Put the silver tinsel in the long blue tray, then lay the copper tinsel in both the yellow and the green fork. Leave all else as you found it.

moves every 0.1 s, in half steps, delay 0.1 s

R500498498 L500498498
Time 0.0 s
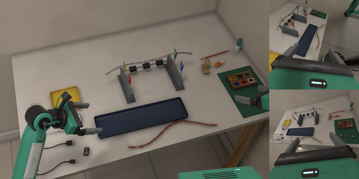C553 R603740425451559564585517550110e677787384 L463755407573558536545499411110e400788325

R500494498 L500494498
R500484498e500486500 L500484498e502486502
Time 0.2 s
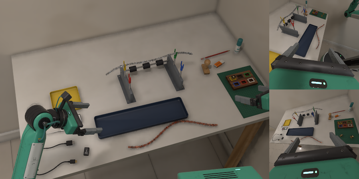C553 R603740425451559563585517550110e677787384 L463755407573558536545499411110e400788325

R500470498e500472498 L500470498e502470500
R502456496e498460500 L500456496e502458502
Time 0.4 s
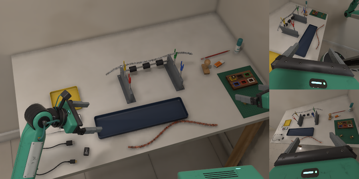C553 R603738425451560563585517550110e677785384 L463753407573558536545499411110e400787325

R502446496e497450506 L502446496e501452506
R500442498e499446508 L502442498e501450508
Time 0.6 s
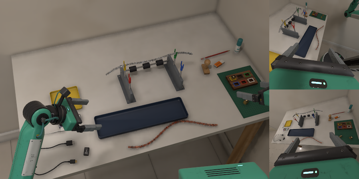C553 R603732425451559564585517550110e677781384 L463748407573558536545499411110e400782325

R500450498e500452504 L500450498e501454506
R500458498e500460500 L500458498e502460502
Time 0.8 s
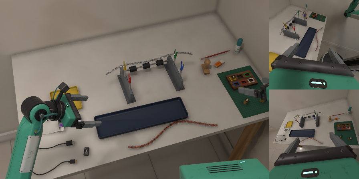C553 R603726425451559563585517550110e677775385 L463742407573558536545499411110e400777326

R500460498e498462498 L500460498e502460500
R500456498e498458500 L500454498e502456502
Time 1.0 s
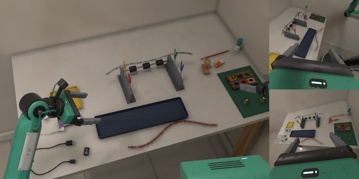C553 R603722425451560563585517550110e677770385 L463738407573558536545499411110e400772326

R500454496e498456502 L500452498e502456502
R500454496e498456502 L500454498e502456502
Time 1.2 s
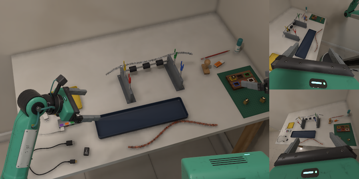C553 R603718425451560563585517550110e677766385 L463733407573558536545499411110e400768326

R500458498e500462498 L500460498e500460500
R500468498e501470494 L500468496e500466496
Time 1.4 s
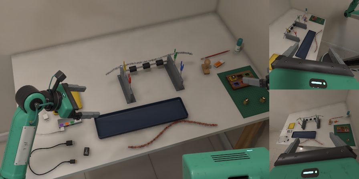C553 R603713425451560563585517550110e677761385 L463728407573558536545499411110e400763326

R502482498e499486494 Le502480496
L500494498
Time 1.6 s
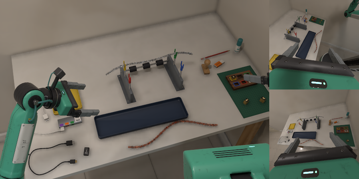C553 R603710425451560563585517550110e677757384 L463725407573558536545499411110e400759325

hold
hold
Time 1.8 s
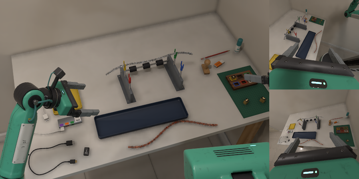C553 R603710425451559563585517550110e677757384 L463725407573558536545499411110e400758325

hold
R500498496 L513504513502500502460
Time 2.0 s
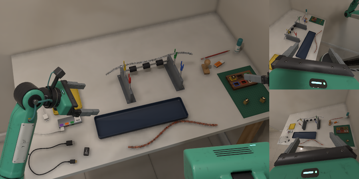C553 R603710425451560563585517550110e677757384 L463725407573558536545499411110e400758325

L523512534503502506460
L536522560507502509460
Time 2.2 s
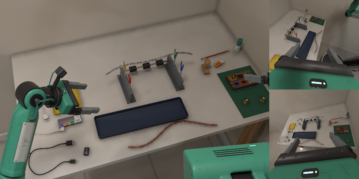C553 R603710425451559564585517550110e677757384 L464726409572559536545500411090e401758326

L544528577509502511466
L549532586509502513500
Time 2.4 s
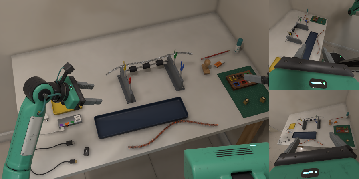C553 R603710425451560563585517550110e677757384 L468729417571560537544504410051e403759332

L551534590511502513500
L553536592511504513500
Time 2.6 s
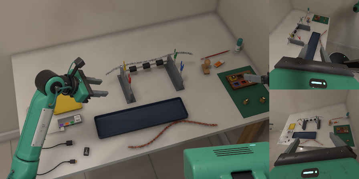C553 R603710425451560563585517550110e677757384 L474733426568563538543508410045e407759339

L553536592511504513500
L553536592511502513500
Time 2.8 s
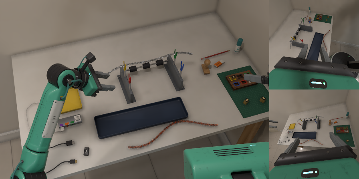C553 R603710425451560563585517550110e677757384 L479737436566564539540514409045e412760347

L551536590511502513500
L553538592511502513500
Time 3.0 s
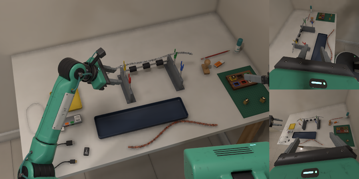C553 R603710425451560563585517550110e677757384 L485741446563566540538519410045e418760354

L551538590511502513500e562498561
L551540592511502513500e566498559
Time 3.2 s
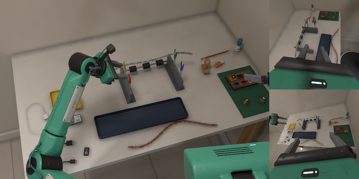C553 R603710425451559564585517550110e677757384 L491745456561567542536523410045e423759361

L551542590511502513500
L551542590511502513500
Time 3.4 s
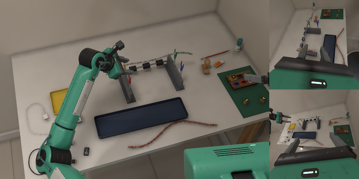C553 R603710425451559563585517550110e677757384 L496750466558569544534528410045e430759367

L549544588509502513500
L549546586511502511500
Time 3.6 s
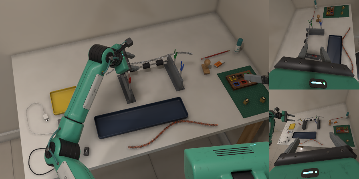C553 R603710425451560563585517550110e677757384 L502755476555570545531533411045e437757372

L548548583511500511500
L544552577509500511500
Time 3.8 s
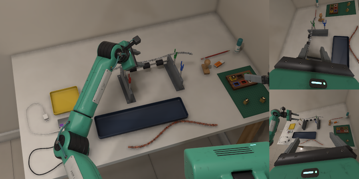C553 R603710425451559563585517550110e677757384 L507760485553571547529537412045e445756377

L539550566507502509500
L528542545506500505500
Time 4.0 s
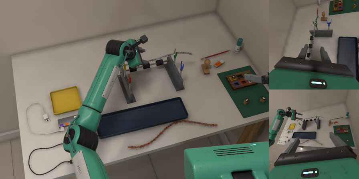C553 R603710425451559563585517550110e677757384 L512766493551571548527540412045e453754382

L517534526504500502500
L505518511
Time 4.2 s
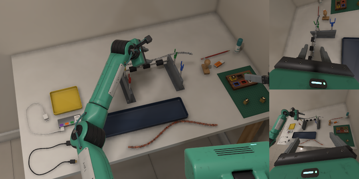C553 R604710425451559563585517550110e677757384 L515770498550572549526541413045e459752384

hold
hold
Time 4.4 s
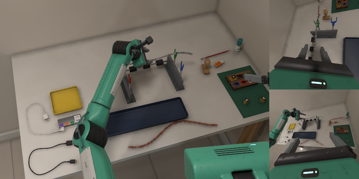C553 R603710425451559563585517550110e677757384 L516772499550571549526542413045e461752385

hold
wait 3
L496496496
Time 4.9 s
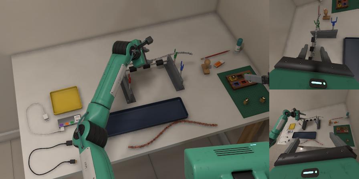C553 R603710425451559563585517550110e677757384 L516772499550571549526542413045e461753385

hold
hold
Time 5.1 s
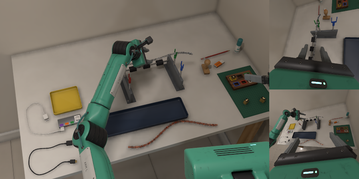C553 R603710425451559563585517550110e677757384 L515771499550571550526542413045e460753385

hold
L504514502500498500500
L507532509
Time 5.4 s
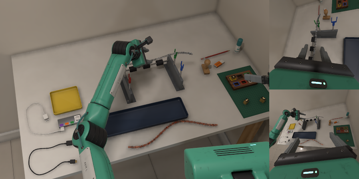C553 R603710425451559563585517550110e677757384 L515771499550571550526542413045e460753385

L510546515
L512548517500498502500
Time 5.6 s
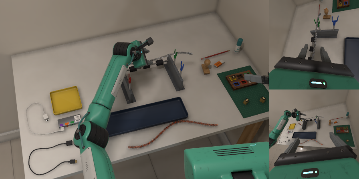C553 R603710425451559563585517550110e677757384 L516775500549571550527542413045e462753385

L510544515
L507532509
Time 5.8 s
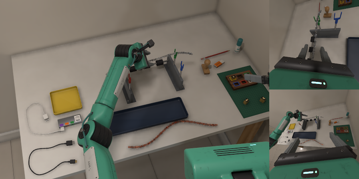C553 R603710425451559563585517550110e677757384 L518780502549572550527542413045e465754386

L502516502
L500504498
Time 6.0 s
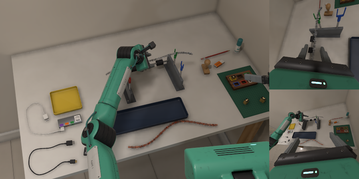C553 R603710425451559563585517550110e677757384 L519784504548572550527542413045e468754386

hold
hold
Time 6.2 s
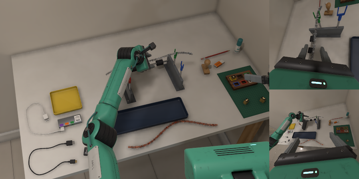C553 R603710425451559563585517550110e677757384 L519785504548572550527542413045e468754386

L498496498502500500460
L498496498500500500460
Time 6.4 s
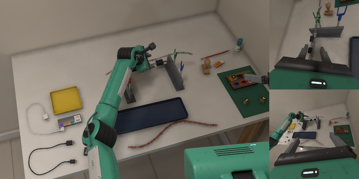C553 R603710425451559563585517550110e677757384 L519785504548572550527542414045e468754386

L498498496500500500469
hold
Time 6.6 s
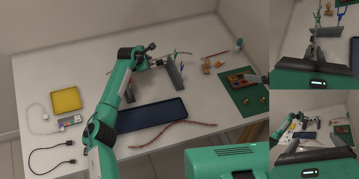C553 R603710425451559563585517550110e677757384 L519785504548572550527542414009e468754386

hold
hold
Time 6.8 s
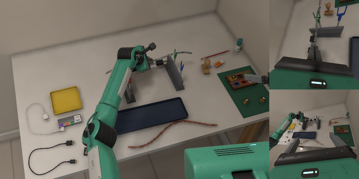C553 R603710425451559563585517550110e677757384 L519785504548572550527542414003e468754386

hold
L498486498
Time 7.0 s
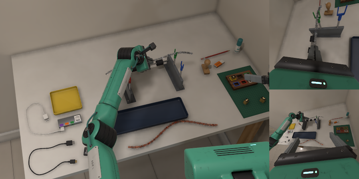C553 R603710425451559563585517550110e677757384 L519785504548572550527542414003e468754386

L498474496
L499460494
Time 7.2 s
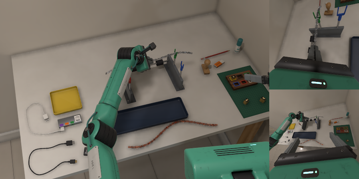C553 R603710425451559563585517550110e677757384 L519784504548572550527542414003e468754387

L499452492e502488502
L497438486
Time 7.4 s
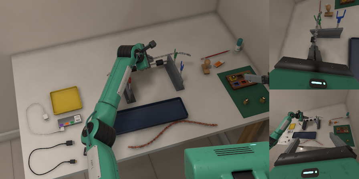C553 R603710425451559563585517550110e677757384 L519781504548572550527543414003e467752387

L496430479500500498500
L495420467
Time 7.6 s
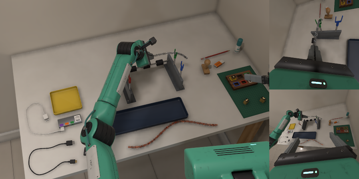C553 R603710425451559563585517550110e677757384 L519775503548572550527542414003e466752387

L495418453
L494426439498502500500
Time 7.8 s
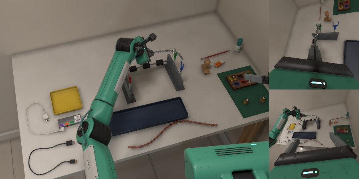C553 R603710425451559563585517550110e677757384 L519767500548571551528543414003e463750386

L493440427
L491460417498502498500
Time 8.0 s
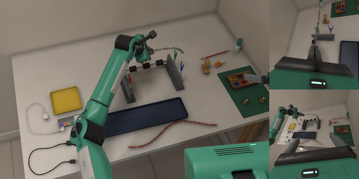C553 R603710425451559563585517550110e677757384 L518759494548572550527542414003e457750385

L485476408e445534464
L479500407498504496500
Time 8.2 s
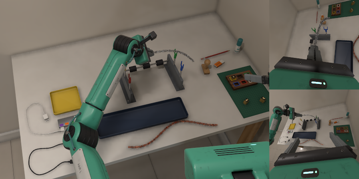C553 R603710425451559563585517550110e677757384 L517754485549572550527542413003e451751382

L475524407
L472546417496504498500
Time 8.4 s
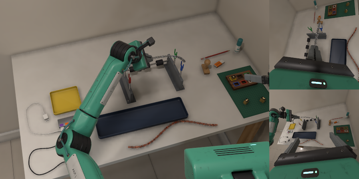C553 R603710425451559563585517550110e677757384 L515754475550571550527542413003e445756377

L472560425496504498500
L474570439
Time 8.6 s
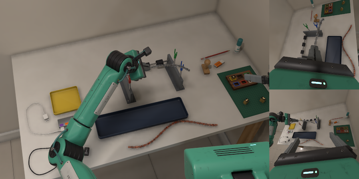C553 R603710425451559563585517550110e677757384 L512758467551571548526541413003e439761371

L475576451498502498500
L477572466
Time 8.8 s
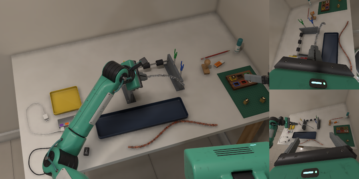C553 R603710425451559563585517550110e677757384 L510765460552571547526540412003e434766365

L480568476
L487558487500502500500e497532472
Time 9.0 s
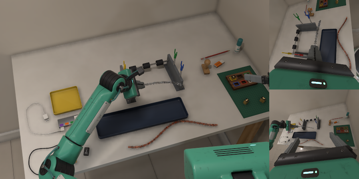C553 R603710425451559563585517550110e677757384 L507773456552571547525539412003e431771360

L493546491
L497534494
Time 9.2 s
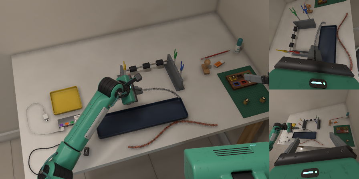C553 R603710425451559563585517550110e677757384 L506780455553571546525539411003e430774356

L498524496
hold
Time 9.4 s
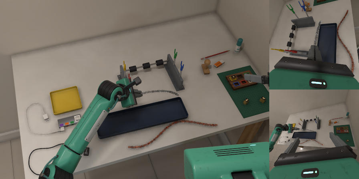C553 R603710425451559563585517550110e677757384 L506784454553571546525539411003e430776355

L498502498
hold
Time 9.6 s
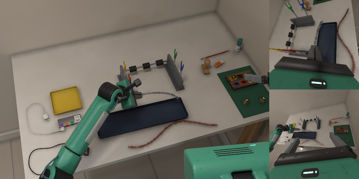C553 R603710425451559563585517550110e677757384 L506786454553571546525539411003e430777354

hold
hold
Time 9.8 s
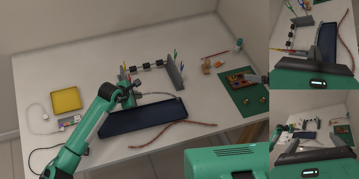C553 R603710425451559563585517550110e677757384 L506786454553571546525539411003e430777354

hold
hold
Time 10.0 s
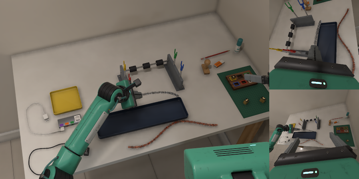C553 R603710425451559563585517550110e677757384 L506786454553571546525539411003e430777354

hold
hold
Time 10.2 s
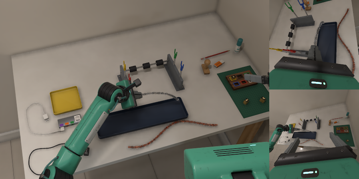C553 R603710425451559563585517550110e677757384 L506786454553571546525539411003e430777354

hold
hold
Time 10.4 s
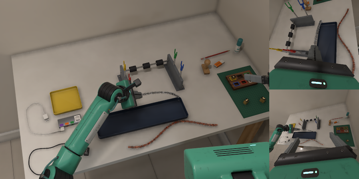C553 R603710425451559563585517550110e677757384 L506786454553571546525539411003e430777354

hold
hold
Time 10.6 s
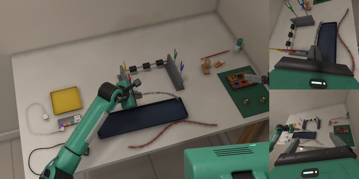C553 R603710425451559563585517550110e677757384 L506786454553571546525539411003e430777354

hold
hold
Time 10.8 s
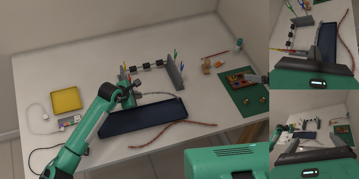C553 R603710425451559563585517550110e677757384 L506786454553571546525539411003e430777354

hold
hold
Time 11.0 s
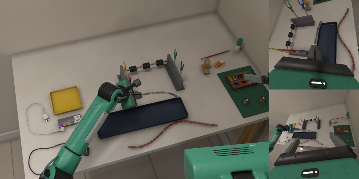C553 R603710425451559563585517550110e677757384 L506786454553571546525539411003e430777354

hold
hold
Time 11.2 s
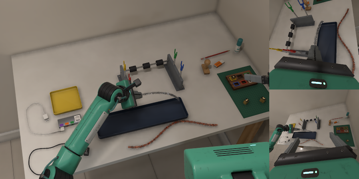C553 R603710425451559563585517550110e677757384 L506786454553571546525539411003e430777354

hold
hold
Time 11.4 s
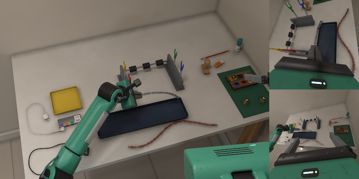C553 R603710425451559563585517550110e677757384 L506786454553571546525539411003e430777354

hold
hold
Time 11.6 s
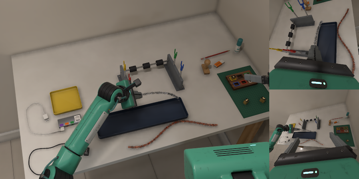C553 R603710425451559563585517550110e677757384 L506786454553571546525539411003e430777354

hold
hold
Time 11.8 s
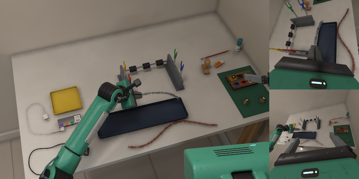C553 R603710425451559563585517550110e677757384 L506786454553571546525539411003e430777354

hold
hold
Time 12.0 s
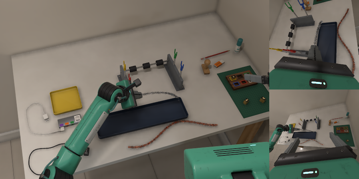C553 R603710425451559563585517550110e677757384 L506786454553571546525539411003e430777354

hold
hold
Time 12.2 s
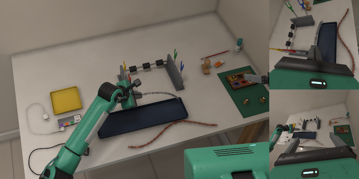C553 R603710425451559563585517550110e677757384 L506786454553571546525539411003e430777354

L500514498
L504532496
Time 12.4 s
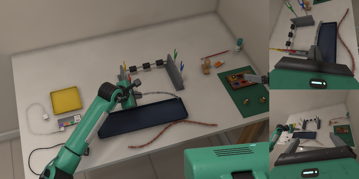C553 R603710425451559563585517550110e677757384 L506786454553571546525539411003e430777354

L507546493498500500500
L507552489
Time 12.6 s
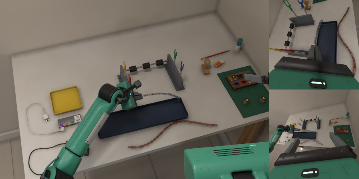C553 R603710425451559563585517550110e677757384 L506789454553571546525539411003e431778353

L508552481496502498500
L511552473494502495500
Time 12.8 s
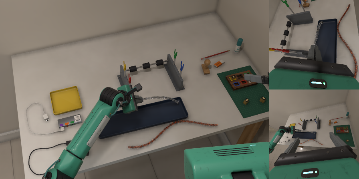C553 R603710425451559563585517550110e677757384 L507795454553572545525538411003e431780352

L512546465493502493500
L510542459489502493500
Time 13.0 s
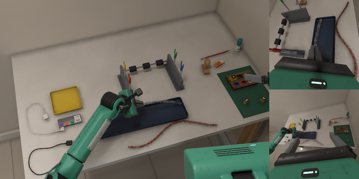C553 R603710425451559563585517550110e677757384 L508801451554572543524536410003e432782349

L508544465487502491500
L505550472487502491500
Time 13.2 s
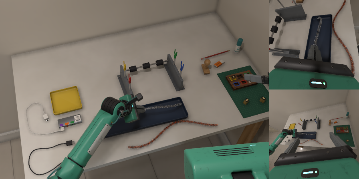C553 R603710425451559563585517550110e677757384 L509805447557572540525532409003e431785347

L504546484489502491500
L501532492493502493500
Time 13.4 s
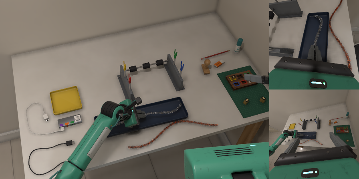C553 R603710425451559563585517550110e677757384 L510811444559572536525526407003e432787344

L501516494496500498500
hold
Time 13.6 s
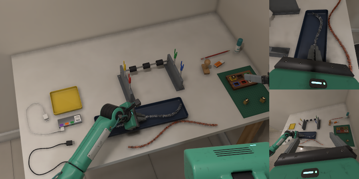C553 R603710425451559563585517550110e677757384 L510815443562571534525523406003e433788344

hold
L498498498
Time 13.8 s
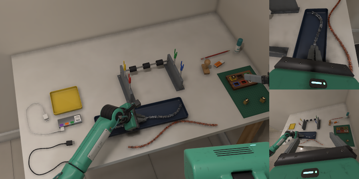C553 R603710425451559563585517550110e677757384 L510815443562571534525522406003e433788344

hold
L498498498500500500527
hold
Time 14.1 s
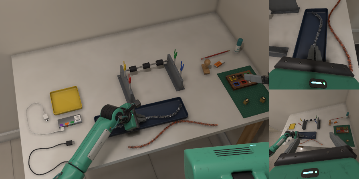C553 R603710425451559563585517550110e677757384 L510815443561571534525522406003e433788344

hold
hold
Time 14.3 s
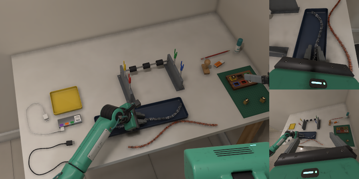C553 R603710425451559563585517550110e677757384 L510815443561571533525522406030e432788344

hold
hold
L502480498
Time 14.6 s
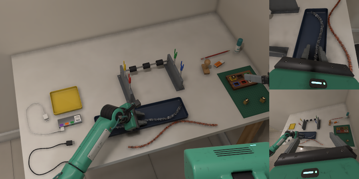C553 R603710425451559563585517550110e677757384 L510815443561571533525522406030e432788344

L507462495498496500500e503496508
L522448486494488499500
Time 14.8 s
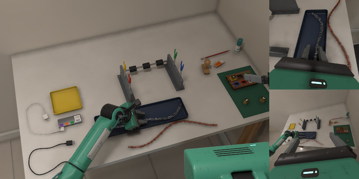C553 R603710425451559563585517550110e677757384 L511813443561572534526522406030e432787344

L539446476490480497500
L551460469488474497500
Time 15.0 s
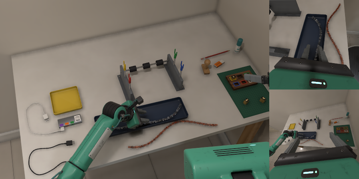C553 R603710425451559563585517550110e677757384 L513807441560572535531519407030e433787345

L560480466484470496500
L560496464484468498500
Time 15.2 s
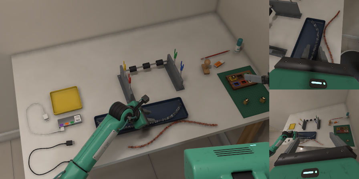C553 R603710425451559563585517550110e677757384 L519804438557573537541515410030e434788345

L558504464484468498500
L551514469484470496500
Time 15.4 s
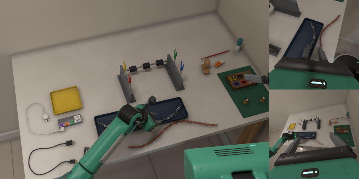C553 R603710425451559563585517550110e677757384 L524804435554575539549510413030e438790346

L541522474486474497500
L526528483490482499500
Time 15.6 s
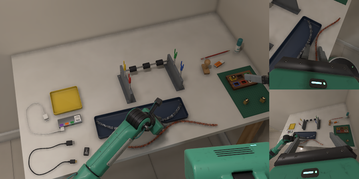C553 R603710425451559563585517550110e677757384 L531806431549577540560503420030e442793346

L511526489494488499500
L505516494
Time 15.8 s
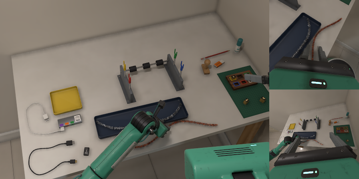C553 R603710425451559563585517550110e677757384 L533809430547579541565501424030e445795345

L500504498
L498498500500500500500
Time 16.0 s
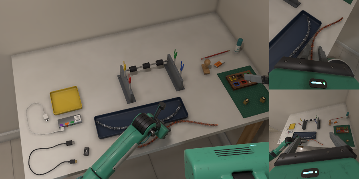C553 R603710425451559563585517550110e677757384 L534811430546579541566500425030e446797344

hold
L498498498
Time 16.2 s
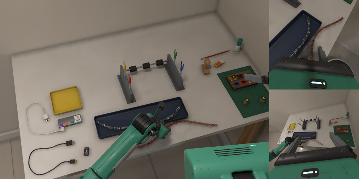C553 R603710425451559563585517550110e677757384 L534811430546579541566500425030e447796345

hold
L496506498500498500500
L494518497500494500500
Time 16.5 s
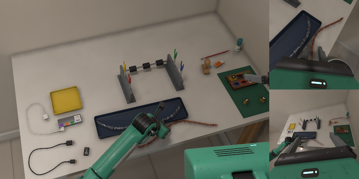C553 R603710425451559563585517550110e677757384 L534811430546579541566500425030e447796345

L496528498500494500500
L502530500
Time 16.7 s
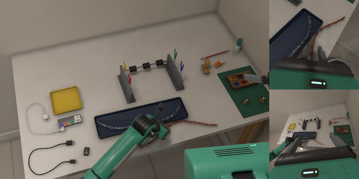C553 R603710425451559563585517550110e677757384 L533813430545579542568500427030e447797344

L507526507502498500500
L513518511
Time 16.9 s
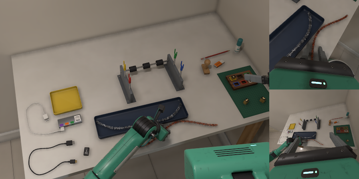C553 R603710425451559563585517550110e677757384 L534817430545579542569500427030e447798342

L511512509
L508508505500500500500
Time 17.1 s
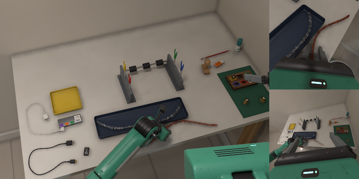C553 R603710425451559563585517550110e677757384 L535818431545579543569500428030e449799343

hold
L504504502
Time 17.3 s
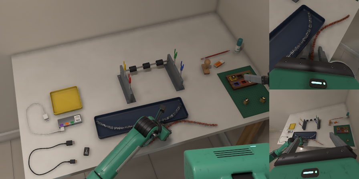C553 R603710424451559564585517550110e677757384 L535818431545579542569500427030e449799343

hold
hold
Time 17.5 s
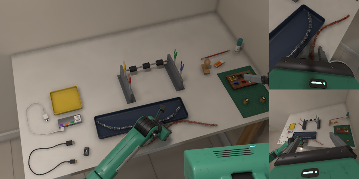C553 R603710425451559563585517550110e677757384 L535818432545579542569500427030e449799343

L504504502
hold
hold
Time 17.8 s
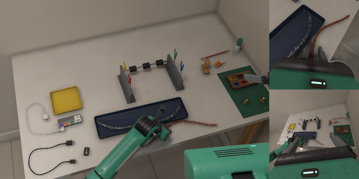C553 R603710425451559564585517550110e677757384 L535818432545579542569500427030e449799343

L504504502502500500470
hold
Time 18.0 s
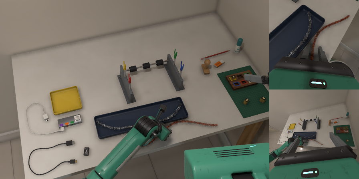C553 R603710425451559563585517550110e677757384 L535818432545579542569500427030e449799343

hold
hold
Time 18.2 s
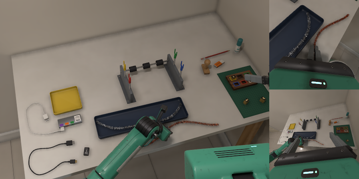C553 R604710424451559564585517550110e677757384 L536818431545579542568500427003e450799344

hold
hold
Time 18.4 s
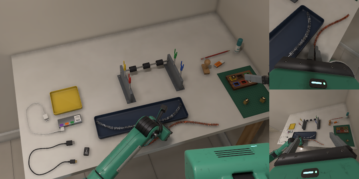C553 R603710425451559563585517550110e677757384 L536818431545579542568500427003e450799344

hold
L498490500502502500500
L498480502504502498500
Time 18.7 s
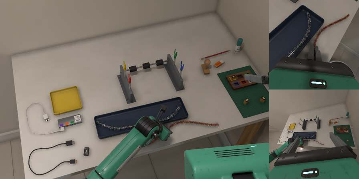C553 R603710425451559563585517550110e677757384 L536818432545579542568500427003e450799344

L500462502508504497500
L500448500510508497500
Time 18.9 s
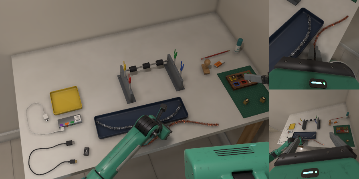C553 R603710425451560563585517550110e677757384 L536816432546578543568501426003e449798344

L500434500510510497500
L500420504513512495500
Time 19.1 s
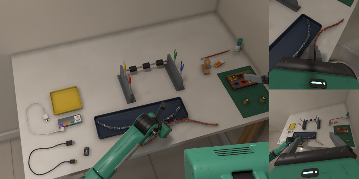C553 R603710425451559563585517550110e677757384 L536810432548576545565503424003e448797345

L499406508517514494500
L497394510519516494500
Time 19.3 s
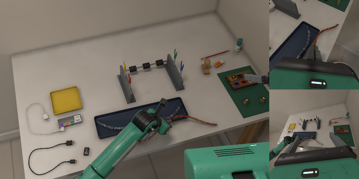C553 R603710425451559563585517550110e677757384 L536801433551572546562506422003e446795347

L497390514519516494500
L498386518519516494500
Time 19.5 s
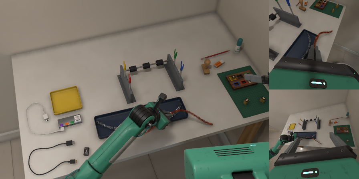C553 R603710425451559563585517550110e677757384 L536790435556568548557511419003e444791350

L496386524517516494500
L493386529517516494500e500458542
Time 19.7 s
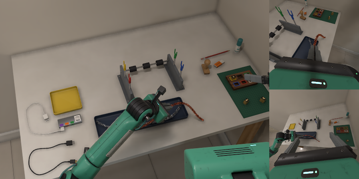C553 R603710425451559563585517550110e677757384 L536778437560563549553515416003e443787353

L492394537515514493500
L491398545515512495500
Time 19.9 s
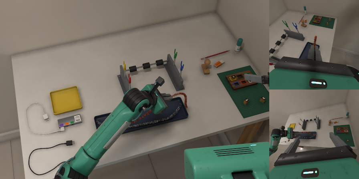C553 R603710425451559563585517550110e677757384 L535766440564559549548518414003e442782358

L488402555515510495500
L486410561513508495500
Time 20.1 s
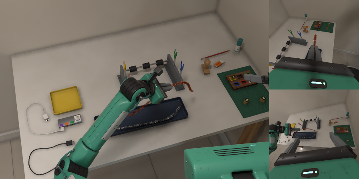C553 R603710425451559563585517550110e677757384 L534755446567556549545522413003e443777363

L483420569510508497500
L482428577508506499500
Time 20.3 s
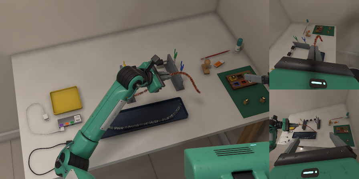C553 R603710425451559563585517550110e677757384 L533746453570553549542525413003e444771368

L479442584506504499500
L479454588504504498500e536452542
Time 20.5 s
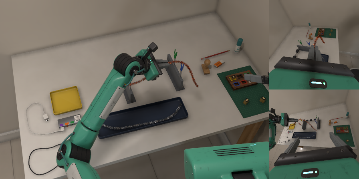C553 R603710425451559563585517550110e677757384 L531739462571551548540527412003e446765373

L476466594504502498500e542454541
L478478594504500498500
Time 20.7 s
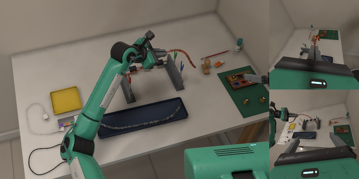C553 R603710425451559564585517550110e677757384 L529735472572550547539528412003e449759378

L478490592
L479502588502500500500
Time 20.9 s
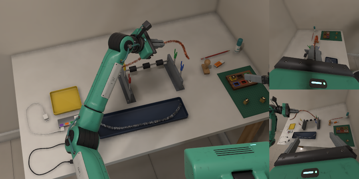C553 R603710425451559563585517550110e677757384 L527733483573549548539529412003e454754382

L480518576
L483528565
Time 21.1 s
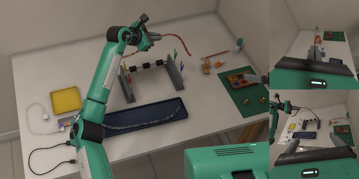C553 R603710425451559563585517550110e677757384 L525733492573549548538529412003e458748386

L487534553
L488534541
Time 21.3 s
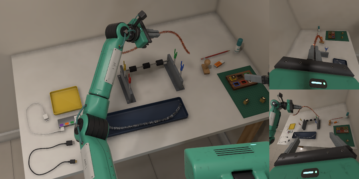C553 R603710425451559563585517550110e677757384 L523736499573549548538529412003e462745388

L491538527
L492538515
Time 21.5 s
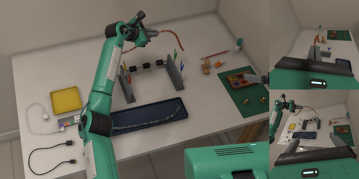C553 R603710425451559563585517550110e677757384 L522740504573549548538529412003e466742389

L498532504
L498524500
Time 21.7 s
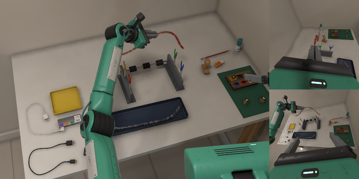C553 R603710425451559563585517550110e677757384 L522745505573549548539529413003e467742390

L498516496
L498514496
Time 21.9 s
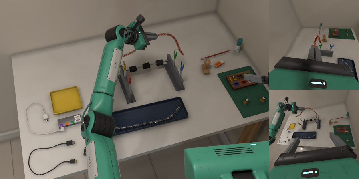C553 R603710425451559563585517550110e677757384 L522747506573549549539529413003e468743389

hold
L498502496
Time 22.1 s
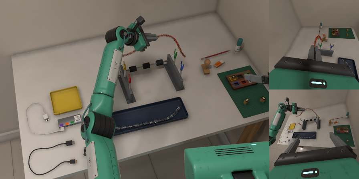C553 R603710425451559563585517550110e677757384 L522748506573549549539529413003e468744389

hold
hold
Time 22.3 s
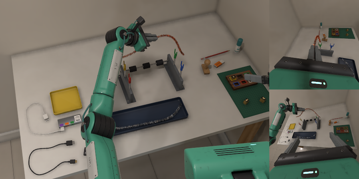C553 R603710425451559563585517550110e677757384 L522749506573549549539529413003e468744389

hold
hold
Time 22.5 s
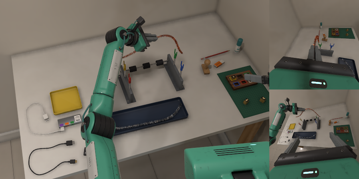C553 R603710425451559563585517550110e677757384 L522749506573549549539529413003e468744389

hold
hold
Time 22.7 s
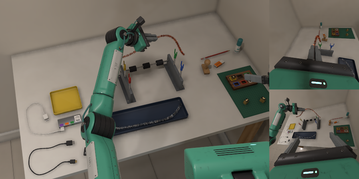C553 R603710425451559563585517550110e677757384 L522749506573549549539529413003e468744389

hold
hold
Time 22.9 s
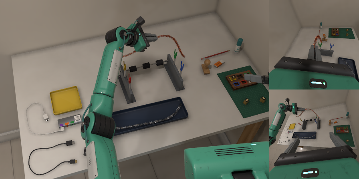C553 R603710425451559563585517550110e677757384 L522749506573549549539529413003e468744389

hold
hold
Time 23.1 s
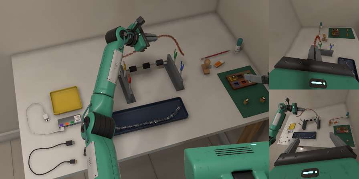C553 R603710425451559563585517550110e677757384 L522749506573549549539529413003e468744389

hold
hold
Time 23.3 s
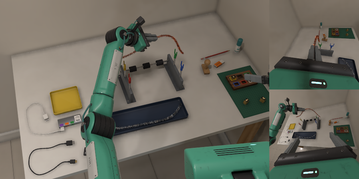C553 R603710425451559563585517550110e677757384 L522749506573549549539529413003e468744389

hold
hold
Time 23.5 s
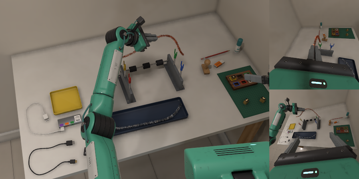C553 R603710425451559563585517550110e677757384 L522749506573549549539529413003e468744389

hold
hold
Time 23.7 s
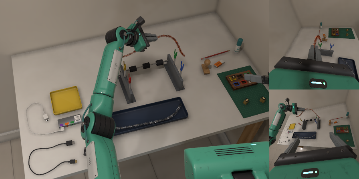C553 R603710425451559563585517550110e677757384 L522749506573549549539529413003e468744389

L495510489500502500500
L494524483498504502500
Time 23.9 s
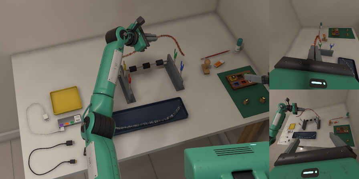C553 R603710425451559563585517550110e677757384 L522749505573549548539529413003e468744389

L493536485
L497540492
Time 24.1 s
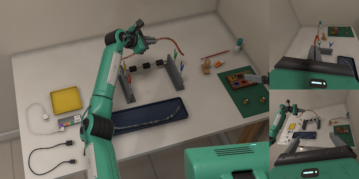C553 R603710425451559563585517550110e677757384 L521752504573550547537529412003e467746388

L498544496
L498542498
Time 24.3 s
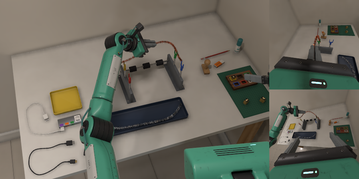C553 R603710425451559563585517550110e677757384 L521757504573550547537529412003e466749388

L496542496
L493544493500500502500
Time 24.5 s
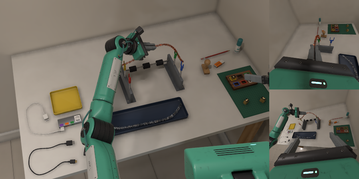C553 R603710425451559563585517550110e677757384 L521762504573550547537529412003e467750387

L487542493499500506500e508514497
L481540492497500510500
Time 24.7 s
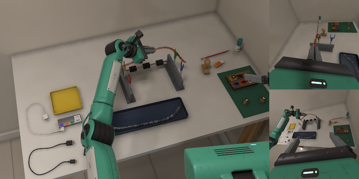C553 R603710425451559563585517550110e677757384 L520767503572551547537529412003e467753386

L479534492497500510500
L479526494497500510500
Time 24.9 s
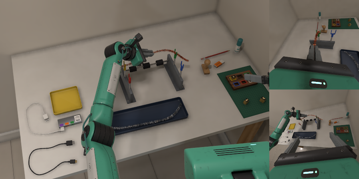C553 R603710425451559563585517550110e677757384 L518771503571554546535529411003e467754386

L486514495
L494502495
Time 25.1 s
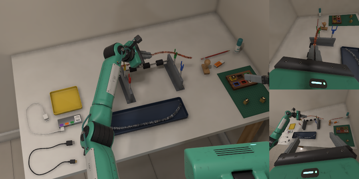C553 R603710425451559563585517550110e677757384 L516774503569557545535529411003e466754386

hold
hold
L498496496500500500540
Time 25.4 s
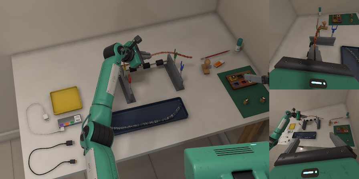C553 R603710425451559563585517550110e677757384 L516774503569557545534529411003e466754386

L498496496500500500540
L498496496500500500540
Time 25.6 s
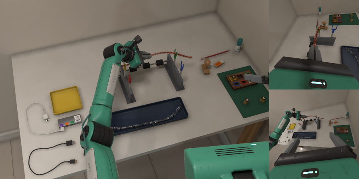C553 R603710425451559563585517550110e677757384 L516774503569557545534529411013e466754386

L498498496500500500526
hold
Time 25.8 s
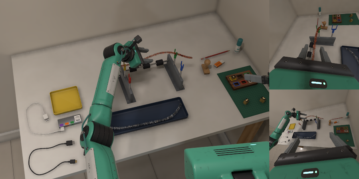C553 R603710425451559563585517550110e677757384 L516774502569557545534529411050e466754386

hold
L496494496
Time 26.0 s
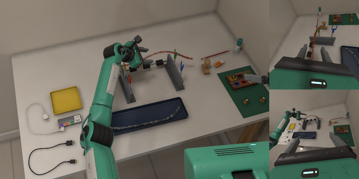C553 R603710425451559563585517550110e677757384 L516774502569557545534529411050e466754386

L493482493
L489464491
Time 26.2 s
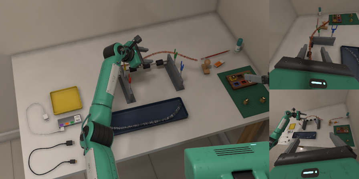C553 R603710425451559563585517550110e677757384 L516774502569557545534529411050e466754386

L484444484
L478430478
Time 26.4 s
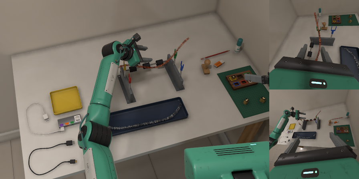C553 R603710425451559563585517550110e677757384 L515769502569557545534529411050e464754385

L473420469
L470416463
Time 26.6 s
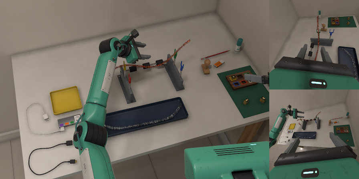C553 R603710425451559563585517550110e677757384 L512762499568557545534529411050e461753385

L472424461
L474436463e473494491
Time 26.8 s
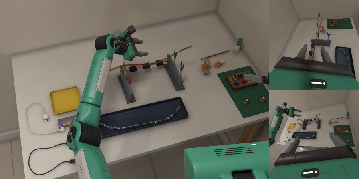C553 R603710425451559563585517550110e677757384 L509753495568557545534529411050e456751384

L481450470502500498500
L486466478
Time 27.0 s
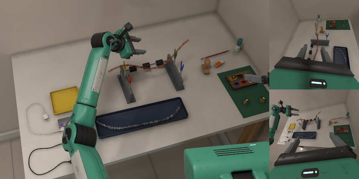C553 R603710425451559563585517550110e677757384 L507747492568557545535530411050e452751383

L491484487500500500500
hold
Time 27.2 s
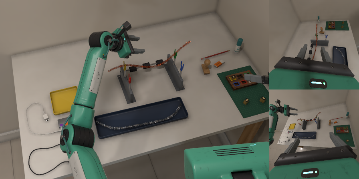C553 R603710425451559563585517550110e677757384 L506744490568557546535530411050e450751382

hold
hold
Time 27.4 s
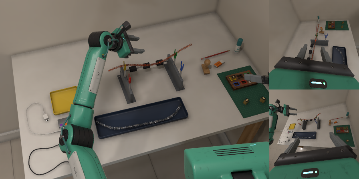C553 R603710425451559563585517550110e677757384 L506744490568557546535530411050e449751382

hold
hold
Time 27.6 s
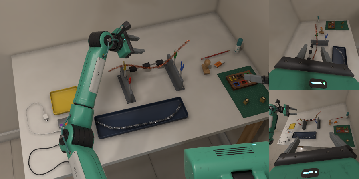C553 R603710425451559563585517550110e677757384 L506744490568557546535530411050e449751382

hold
hold
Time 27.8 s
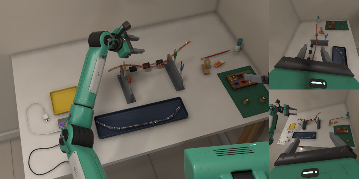C553 R603710425451559563585517550110e677757384 L506744490568557546535530411050e449751382

hold
hold
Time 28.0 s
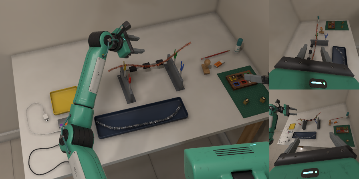C553 R603710425451559563585517550110e677757384 L506744490568557546535530411050e449751382

hold
hold
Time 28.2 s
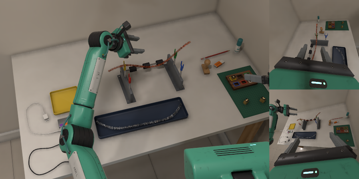C553 R603710425451559563585517550110e677757384 L506744490568557546535530411050e449751382

hold
hold
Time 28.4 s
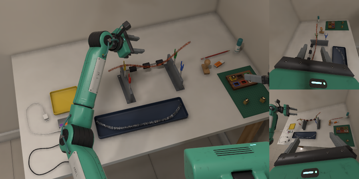C553 R603710425451559563585517550110e677757384 L506744490568557546535530411050e449751382

hold
hold
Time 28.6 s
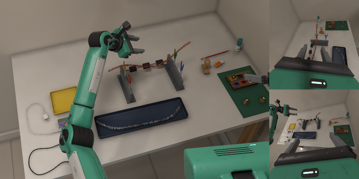C553 R603710425451559563585517550110e677757384 L506744490568557546535530411050e449751382

hold
hold
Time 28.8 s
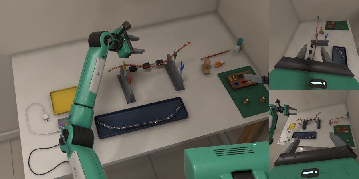C553 R603710425451559563585517550110e677757384 L506744490568557546535530411050e449751382

done
